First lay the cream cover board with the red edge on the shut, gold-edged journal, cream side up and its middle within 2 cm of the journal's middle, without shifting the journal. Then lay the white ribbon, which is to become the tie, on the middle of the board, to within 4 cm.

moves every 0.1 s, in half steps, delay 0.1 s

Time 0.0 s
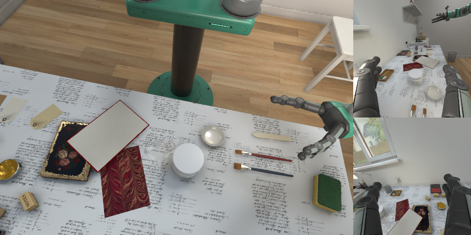C561 R415562352510507401402519491126t500425646i512574647m488574647e403527477 L569600307401507488489517598126t500575645i512426647m488426647e634557365

hold
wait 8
L498500500
L488504503500500498500
L475510509501500494500
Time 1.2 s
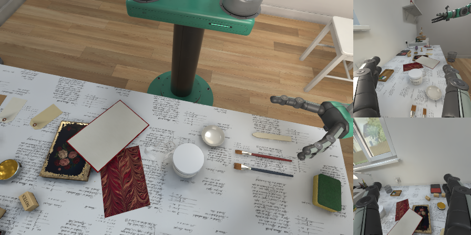C561 R414562352510507401402519491126t500425646i512574647m488574647e403527477 L569600307401507488489517598126t500575645i512426647m488426647e634557365

L455518516503500490500
L436528522503498488500
L418536526504498483500
L408538529506498481500
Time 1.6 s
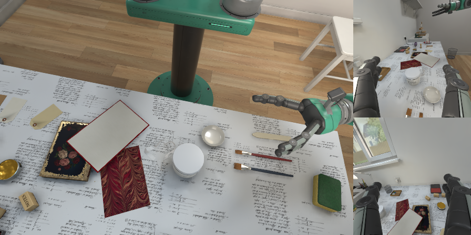C561 R414562352510507401402519491126t500425646i512574647m488574647e403527477 L557605311402515487490516598126t500575645i512426647m488426647e628552366

L407536531506498479500
L407538531504498480500
L408538529504498480500
L407538531506498479500
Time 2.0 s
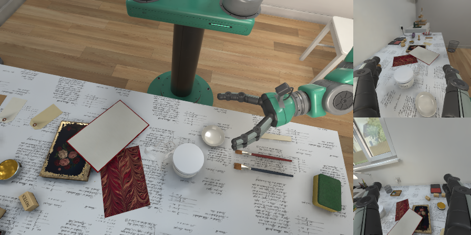C561 R414562352510507401402519491126t500425646i512574647m488574647e403527477 L537614318405529487490514599126t500575645i512426647m488426647e613546368

L408536529504498480500e412476503
L407538531504498480500e406478503
L407540531506498479500
L406536529506498481500
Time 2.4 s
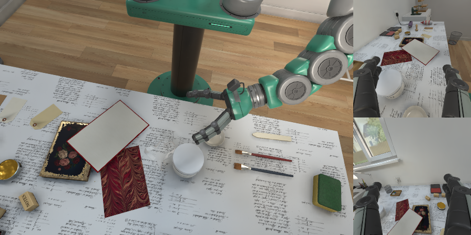C561 R414562352510507401402519491126t500425646i512574647m488574647e403527477 L516623324411543487491512599126t500575645i512426647m488426647e595542368

L407536531504498480500
L407538531504498480500
L406540529504496481500
L408544527504496481500
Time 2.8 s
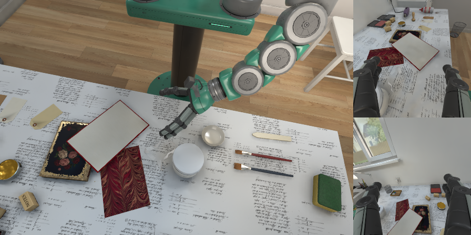C561 R414562352510507401402519491126t500425646i512574647m488574647e403527477 L496632331418556487491509599126t500575645i512426647m488426647e574540370

L418550522504498480500
L427554517504498481500e396512504
L443558510504498481500
L458556504502498484500
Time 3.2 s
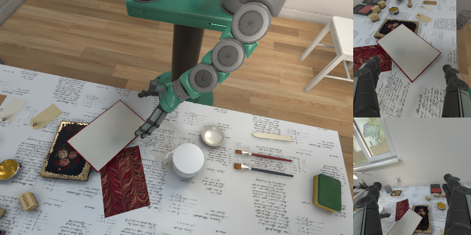C561 R414562352510507401402519491126t500425646i512574647m488574647e403527477 L479643336427567488491507599126t500575645i512426647m488426647e552542371

L474546503503498490500
L486534501501498494500
L496518498500498496500
L498506500
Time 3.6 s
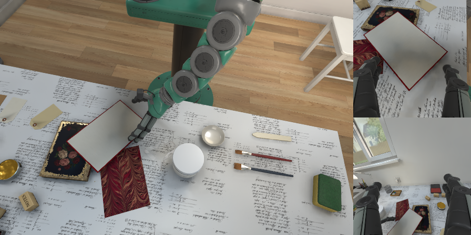C561 R414562352510507401402519491126t500425646i512574647m488574647e403527477 L473652336432573489490506599126t500575645i512426647m488426647e540547370

hold
hold
L500514498
L498528496
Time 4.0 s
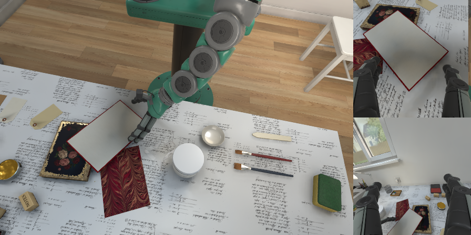C561 R414562352510507401402519491126t500425646i512574647m488574647e403527477 L473653336433573488490506599126t500575645i512426647m488426647e540548370

L494526497
L490518497
L484510498
L480504498
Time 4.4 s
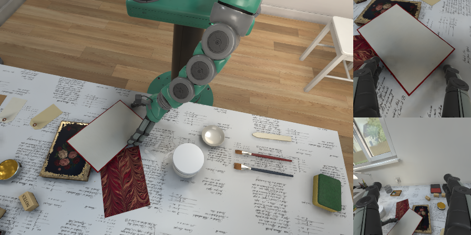C561 R414562352510507401402519491126t500425646i512574647m488574647e403527477 L472658335433573489490506599126t500575645i512426647m488426647e539552368

L472502499500496500500
L464502498500490502500
L457500496500486502500
L455500494500482502500
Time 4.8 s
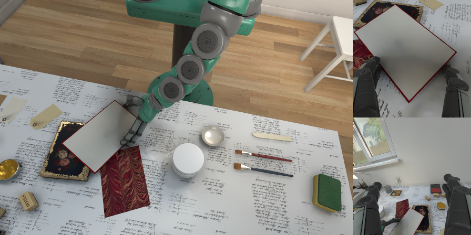C561 R414562352510507401402519491126t500425646i512574647m488574647e403527477 L465659335433572486485505599126t500576645i512426647m488426646e534554369

L453500495498480504500
L455498496498478504500
L473496495500480500500
L487494495500484500500
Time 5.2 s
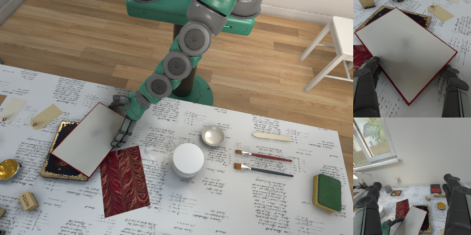C561 R414562352510507401402519491126t500425646i512574647m488574647e403527477 L455658333434571476471505595126t500575645i512426647m488426647e529556372

L480494496496486500500
L462494498496486500500
L461494496496486500500
L467496495498486502500
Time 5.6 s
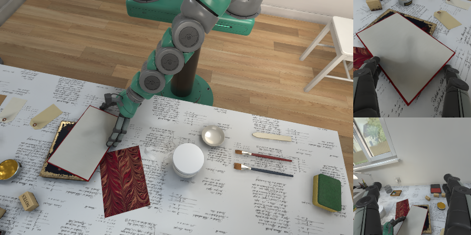C561 R414562352510507401402519491126t500425646i512574647m488574647e403527477 L449657332436570468461506592126t500575645i512426647m488426647e528559375

L473498493498486502500
L478500496498486500500
L484506500500488498500
L485502495500490500500
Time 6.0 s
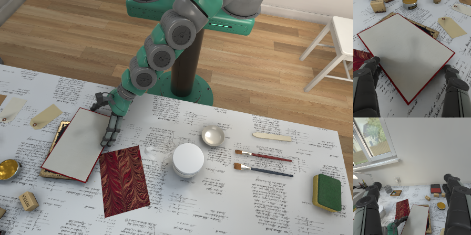C561 R414562352510507401402519491126t500425646i512574647m488574647e403527477 L445657331439570462452506587126t500575645i512426647m488426647e526565381

L483500494498490500500
R500500500 L485500493498490500500
L485498493496488500500
L479498492496484500500
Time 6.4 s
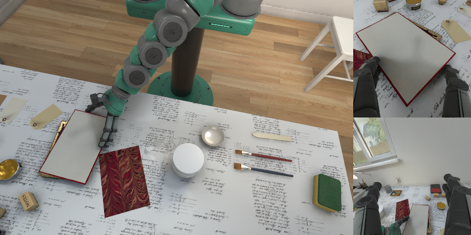C561 R414562352510507401402519491126t500425646i512574647m488574647e403527477 L441658330442570458446505584126t500575645i512426647m488426647e522567385

L473498491496480502500
L473498493496482502500
L479498494496486502500e465504515
L487498495
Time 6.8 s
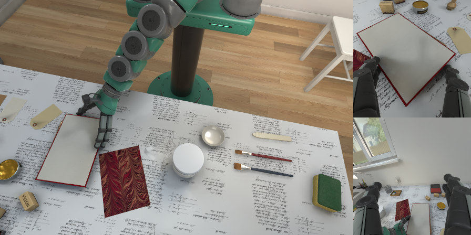C561 R414562352510507401402519491126t500425646i512574647m488574647e403527477 L436657328447569450436506577126t500575645i512426647m488426647e513567389

hold
L502500498500498500500
hold
L500502500
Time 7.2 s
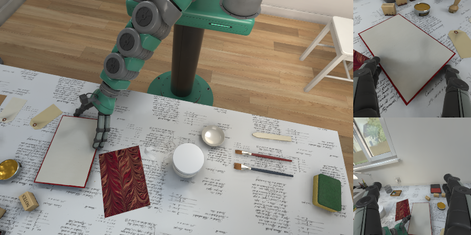C561 R414562352510507401402519491126t500425646i512574647m488574647e403527477 L435657328448568449434507575126t500575645i512426647m488426647e510567390

hold
L504498504
L513494511
L524484516500498500500t500494500i500506500m500506500
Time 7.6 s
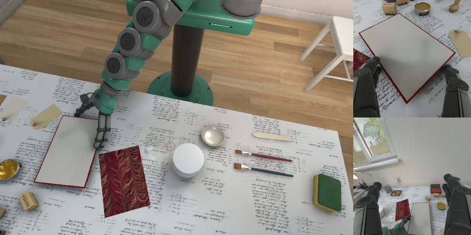C561 R414562352510507401402519491126t500425646i512574647m488574647e403527477 L436657328448568448434507575126t500575645i512426647m488426647e511567390

L536470517500496498500t500489500i500511500m500511500e546462481
L551460509502494496500t500488500i500512500m500512500e548444475
L564454500501492494500t500490500i500511500m500511500e546434479
L573454491499490492500t500493500i500511500m500511500e543432484
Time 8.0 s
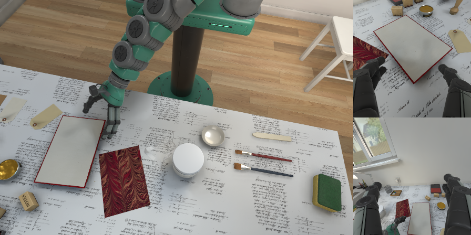C561 R414562352510507401402519491126t500425646i512574647m488574647e403527477 L445650331451569446431508572109t500564646i512438647m488438647e521561388

L583470486501488492500t500494500i500511500m500511500
L591486481501486492500t500495500i500511500m500511500
L594500475501486492500t500494499i500511498m500511498
L592512475501488492500t500493500i500511494m500511494
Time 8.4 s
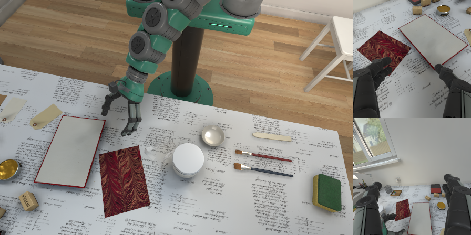C561 R414562352510507401402519491126t500425646i512574647m488574647e403527477 L464644327460571441425512565089t500556646i512451647m488451647e532551385

L594518475501488492500t500492500i500512489m500512489
L592518473501488492500t500491499i500513486m500513486
L584522472501488492500t500491495i500511489m500511489
L570530473501488492500t500491492i500510494m500510494e515506485
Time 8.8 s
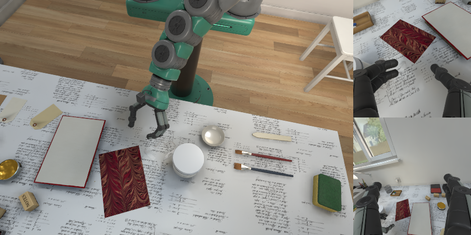C561 R414562352510507401402519491126t500425646i512574647m488574647e403527477 L484647321469573439420516558062t500547645i512467634m488467634e545551382

L546540475499488492500t500491488i500509498m500510498e490516485
L522544480499490494500t500488488i500505500m500505500
L505534485500494496500t500490492i500505500m500505500
L499520490500496496500t500492496i500505500m500505500
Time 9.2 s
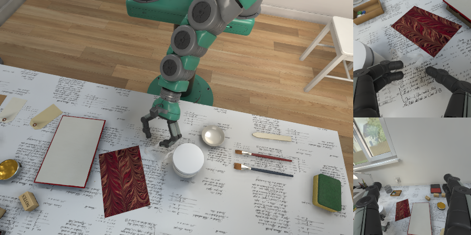C561 R414562352510507401402519491126t500425646i512574647m488574647e403527477 L493656316478574437417520552039t500533632i512476631m488477631e546555379

Lt500494499i500505500
L500502498t500495500
Lt500492500
Lt500495500
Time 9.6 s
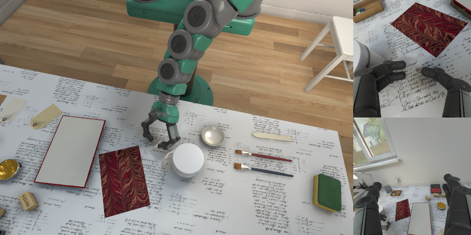C561 R414562352510507401402519491126t500425646i512574647m488574647e403527477 L492658315479574436417521551027t500525630i512481631m488481631e543557378

Lt500496500
L500502500t500500499i500502499m500502499
L500506500t500501500i500500499m500501500
L500510498t500499500i500499500m500500501
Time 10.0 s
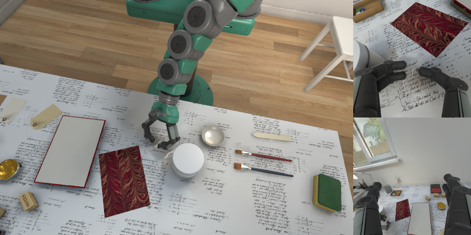C561 R414562352510507401402519491126t500425646i512574647m488574647e403527477 L492658315479574436417521551022t500521629i512482630m488482630e543557378

L500512498i500499500m500499500
L500510500
L500510500
L500510498
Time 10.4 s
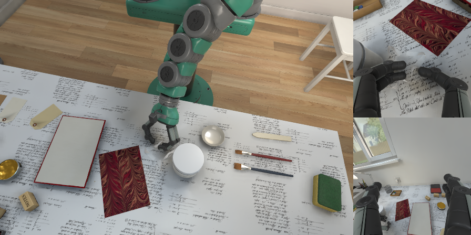C561 R414562352510507401402519491126t500425646i512574647m488574647e403527477 L493660315479574436417521551021t500520630i512481630m488481630e543560378

L500510498
L500500500
Lm500500501
hold
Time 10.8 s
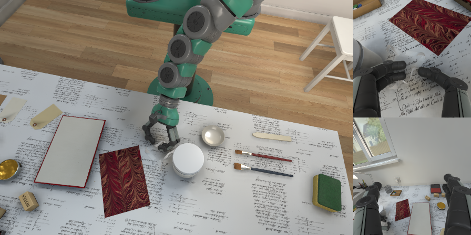C561 R414562352510507401402519491126t500425646i512574647m488574647e403527477 L493661315479574436417521551021t500520629i512481630m488481630e543560377

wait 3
L500498500m500501500
L500494500t500498500i500502500m500503500
Lt500495500i500505500m500505500
Lm500505500
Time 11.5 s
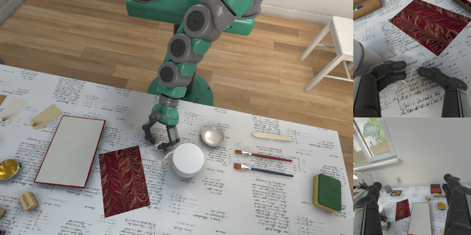C561 R414562352510507401402519491126t500425646i512574647m488574647e403527477 L493660315479574436417521551019t500519629i512482630m488483631e543560377

Lt500496500i500505500m500505500
Lt500497500i500505500m500505500
Lt500497500i500505500m500505500
Lt500497500i500505500m500505500
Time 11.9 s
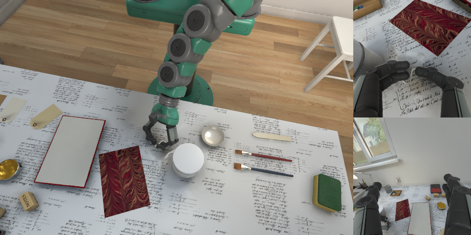C561 R414562352510507401402519491126t500425646i512574647m488574647e403527477 L493660315479574436417521551008t500514630i512488630m488488631e543560378

Lt500496500i500505500m500505500
Lt500496500i500505500m500505500
Lt500496500i500505500m500505500
Lt500496500i500505500m500505500
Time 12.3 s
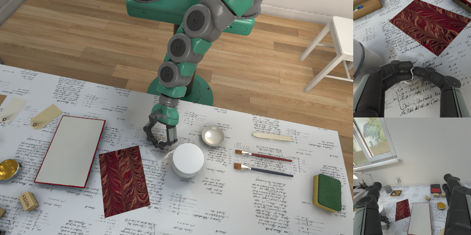C561 R414562352510507401402519491126t500425646i512574647m488574647e403527477 L493660315479574436417521551000t500510630i512494630m488494631e543560378

Lt500496500i500505500m500505500
Lt500495500i500504500
hold
Lt500494499
Lt500497497i500503498m500504498
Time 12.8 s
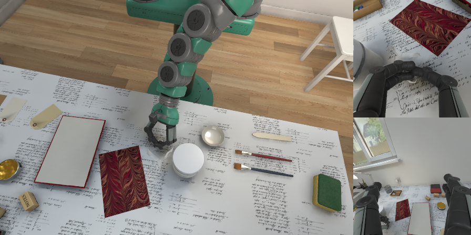C561 R414562352510507401402519491126t500425646i512574647m488574647e403527477 L493660315479574436417521551000t500505631i512497632m488497632e543559378

Lt500495496i500505497m500506497
Lt500493494i500507496m500507496
L498500500t500493495
L498488500
L500470498t500495496i500505497
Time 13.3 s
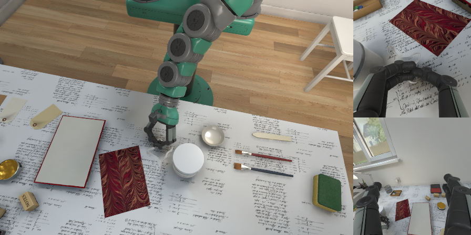C561 R414562352510507401402519491126t500425646i512574647m488574647e403527477 L492660315479574436417521551000t500505630i512499631m488499631e543559378

L498444498t500497498i500503498m500503498
L496424500
L486410501
L478404500t500497498
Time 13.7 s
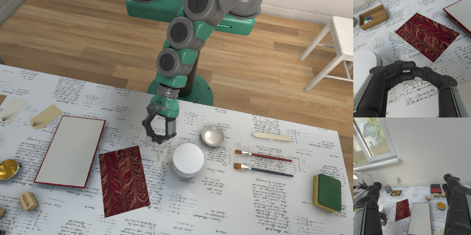C561 R414562352510507401402519491126t500425646i512574647m488574647e403527477 L492646315480574436417521551000t500505630i512499631m488499631e542549380

L468404499
L462408500e461428536
L458408500e473442535
L456410502
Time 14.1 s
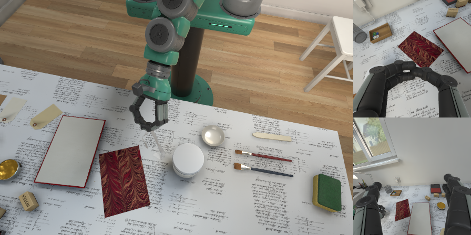C561 R414562352510507401402519491126t500425646i512574647m488574647e403527477 L484625315480574436417521551000t500505630i512499631m488499631e534531387

L458416504
L464426502
L480460502
hold
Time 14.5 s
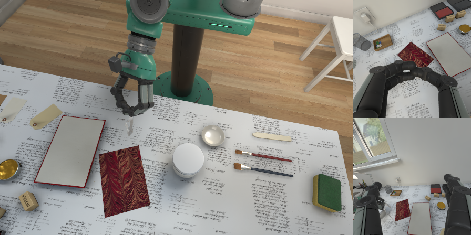C561 R414562352510507401402519491126t500425646i512574647m488574647e403527477 L476608316479575437417520551000t500505630i512499631m488499631e532522393

hold
R500500500
hold
hold
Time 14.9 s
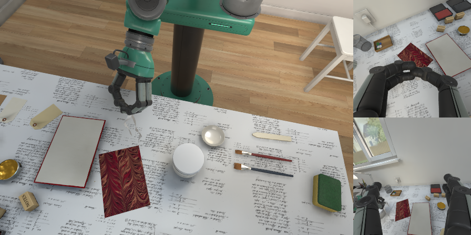C561 R414562352510507401402519491126t500425646i512574647m488574647e403527477 L476608316479574436417521551000t500505630i512499631m488499631e532522393

hold
L500498500
hold
hold
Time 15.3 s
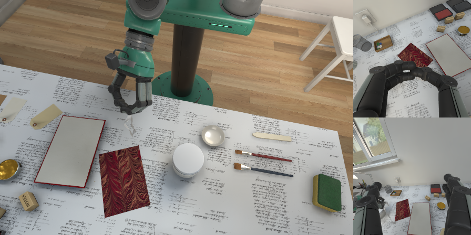C561 R414562352510507401402519491126t500425646i512574647m488574647e403527477 L476607316479574436417521551000t500505630i512499631m488499631e532521393

hold
hold
hold
hold
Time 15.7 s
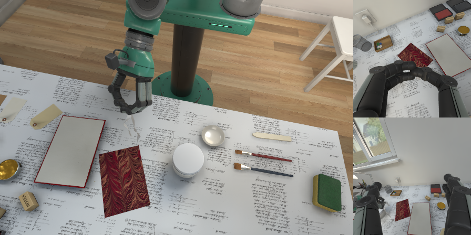C561 R414562352510507401402519491126t500425646i512574647m488574647e403527477 L476607316479574436417521551000t500505630i512499631m488499631e532521393

hold
hold
hold
hold
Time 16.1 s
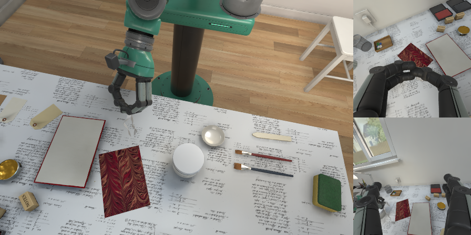C561 R414562352510507401402519491126t500425646i512574647m488574647e403527477 L476607316479574436417521551000t500505630i512499631m488499631e532521393

hold
hold
hold
hold
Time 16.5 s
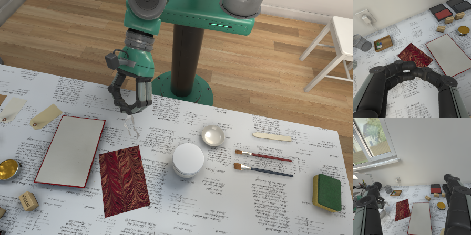C561 R414562352510507401402519491126t500425646i512574647m488574647e403527477 L476607316479574436417521551000t500505630i512499631m488499631e532521393

hold
hold
hold
hold
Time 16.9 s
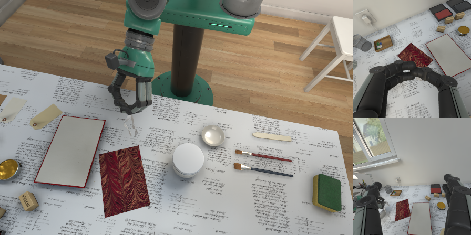C561 R414562352510507401402519491126t500425646i512574647m488574647e403527477 L476607316479574436417521551000t500505630i512499631m488499631e532521393

hold
hold
hold
hold
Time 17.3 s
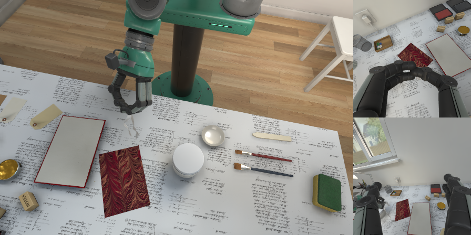C561 R415562352510507401402519491126t500425646i512574647m488574647e403527477 L476607316479574436417521551000t500505630i512499631m488499631e532521393

hold
hold
hold
hold
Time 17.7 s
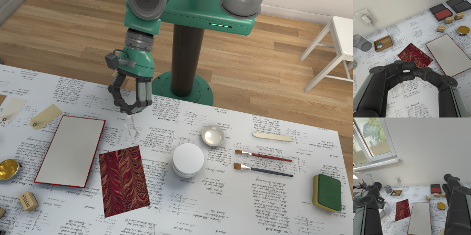C561 R414562352510507401402519491126t500425646i512574647m488574647e403527477 L476607316479574436417521551000t500505630i512499631m488499631e532521393

hold
hold
hold
hold
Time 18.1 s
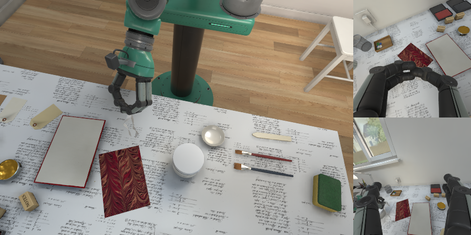C561 R414562352510507401402519491126t500425646i512574647m488574647e403527477 L476607316479574436417521551000t500505630i512499631m488499631e532521393

L488500497500500502500
L469498495
L447498493498502504500
L427498491496504504500
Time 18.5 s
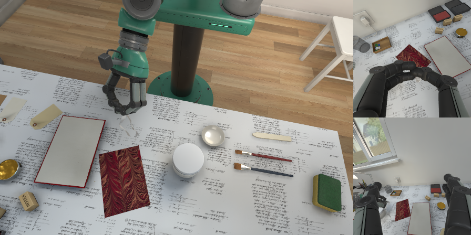C561 R414562352510507401402519491126t500425646i512574647m488574647e403527477 L471607315478574436417520551000t500505630i512499631m488499631e529522393

L410496487497506506500
L400492484497506508500t500496498i500504498
L394492484495506509500t500496497m500504498
L396500486495506507500t500495497i500505498
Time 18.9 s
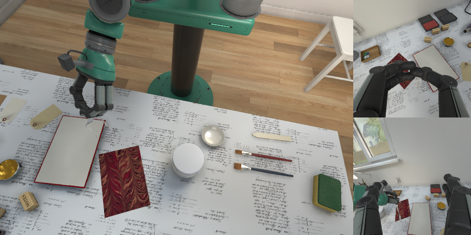C561 R414562352510507401402519491126t500425646i512574647m488574647e403527477 L451606312472572437418517555000t500505630i512499631m488499631e516527393

L414518486495504507500i500505497m500505497
L433540489t500494496i500506497
L453556495
L469568495498500502500
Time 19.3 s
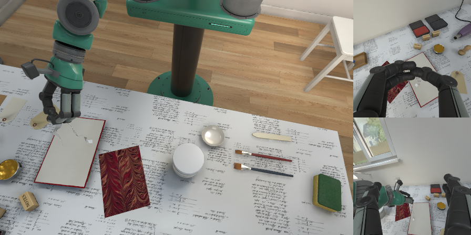C561 R414562352510507401402519491126t500425646i512574647m488574647e403527477 L434612310469570436419515556000t500505629i512499631m488499631e499537394

L478570496
L480572498
L478572498t500496498i500504498m500503498
L478570498t500497499i500502499m500502499
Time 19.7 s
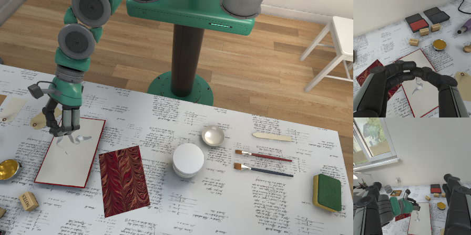C561 R414562352510507401402519491126t500425646i512574647m488574647e403527477 L429628309468570435418515556000t500505629i512499631m488499631e492548393

L480576500
L482574500t500497498i500503498m500503498
L480570498m500502498
L482568498
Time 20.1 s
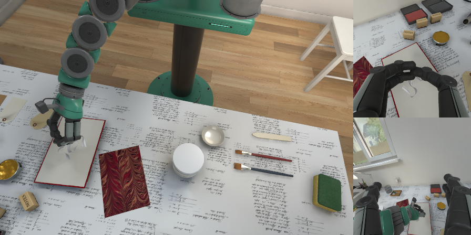C561 R414562352510507401402519491126t500425646i512574647m488574647e403527477 L424644309468570436419515556000t500505630i512499631m488499631e484561393

L484550498
L490534499
L496516498t500502499i500498499m500497499
Lt500510500i500488500m500487500
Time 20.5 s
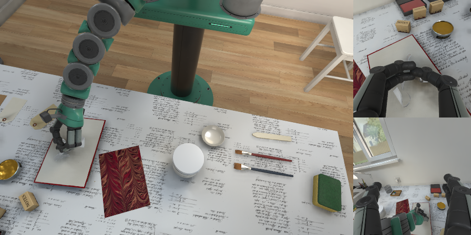C561 R414562352510507401402519491126t500425646i512574647m488574647e403527477 L421654309468569436419515556000t500505630i512499631m488499631e480571392

Lt500515500i500483500m500486499
Lt500515501i500485500m500485500
Li500489500m500488501
hold
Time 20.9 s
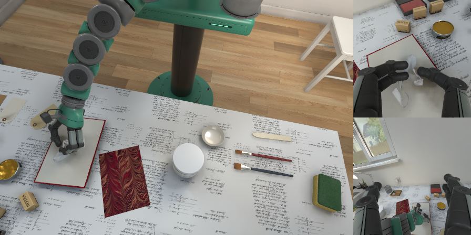C561 R414562352510507401402519491126t500425646i512574647m488574647e403527477 L421654308468569435419515556019t500520630i512483631m488485630e479571392

hold
Lt500500499
hold
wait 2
L502490504t500502500i500497500m500498500
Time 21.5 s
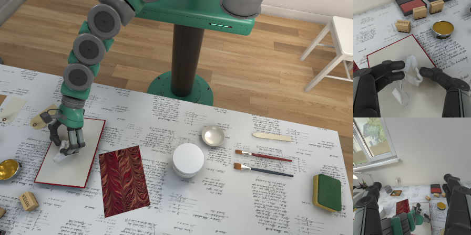C561 R414562352510507401402519491126t500425646i512574647m488574647e403527477 L421654308468569435419515556026t500522629i512479631m488479631e479571392

L505474510500502500500
L508452519t500508501i500492500m500492500e520462518
L513436531t500512503i500488503m500488503
L522432544t500514509i500486510m500484511
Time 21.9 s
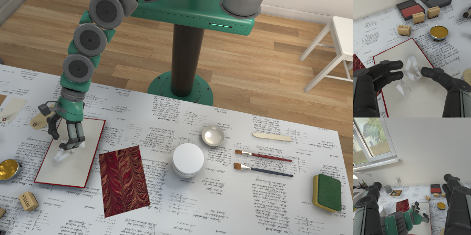C561 R414562352510507401402519491126t500425646i512574647m488574647e403527477 L422646312467569436419515557036t500527630i512474631m488474631e482566394

L525432554t500516515i500484515m500484515
L526442556t500519513i500482512m500482512
L526450556t500520507i500481506m500482505e553456525
L521460548t500519502i500485502m500484502e545458510
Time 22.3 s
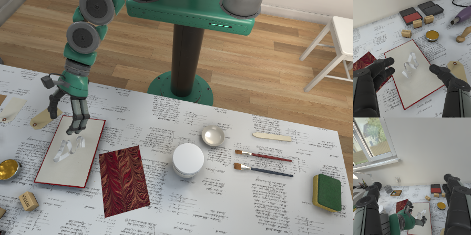C561 R415562352510507401402519491126t500425646i512574647m488574647e403527477 L428632322467569436419514557078t500548645i512453646m488453646e493555402

L513470533t500518500i500485501m500485501e530464499
L510482515t500515500i500483500m500481500e516474494
L503494508i500488500
Lt500505500i500491499
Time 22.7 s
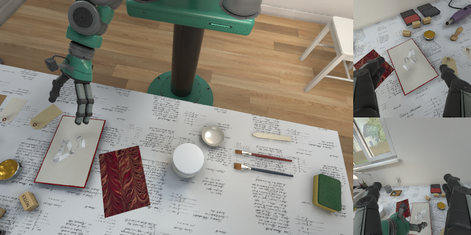C561 R414562352510507401402519491126t500425646i512574647m488574647e403527477 L431626329467569435419515557122t500570646i512432647m488430647e501548403

R500500500 L500500500t500505499i500496500
Lt500503499
hold
hold
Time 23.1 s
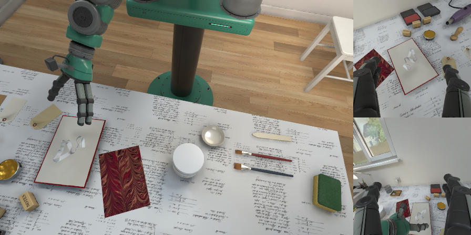C561 R414562352510507401402519491126t500425646i512574647m488574647e403527477 L431626329468569436419515557126t500575645i512426647m488426647e501548403

hold
hold
hold
hold
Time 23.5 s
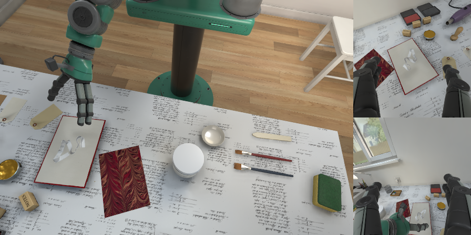C561 R414562352510507401402519491126t500425646i512574647m488574647e403527477 L431626329468569436419515557126t500575645i512426647m488426647e501548403

L500500500
hold
hold
hold
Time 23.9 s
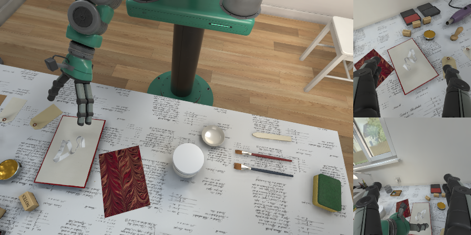C561 R414562352510507401402519491126t500425646i512574647m488574647e403527477 L431626329468569436419515557126t500575645i512426647m488426647e501548403

done
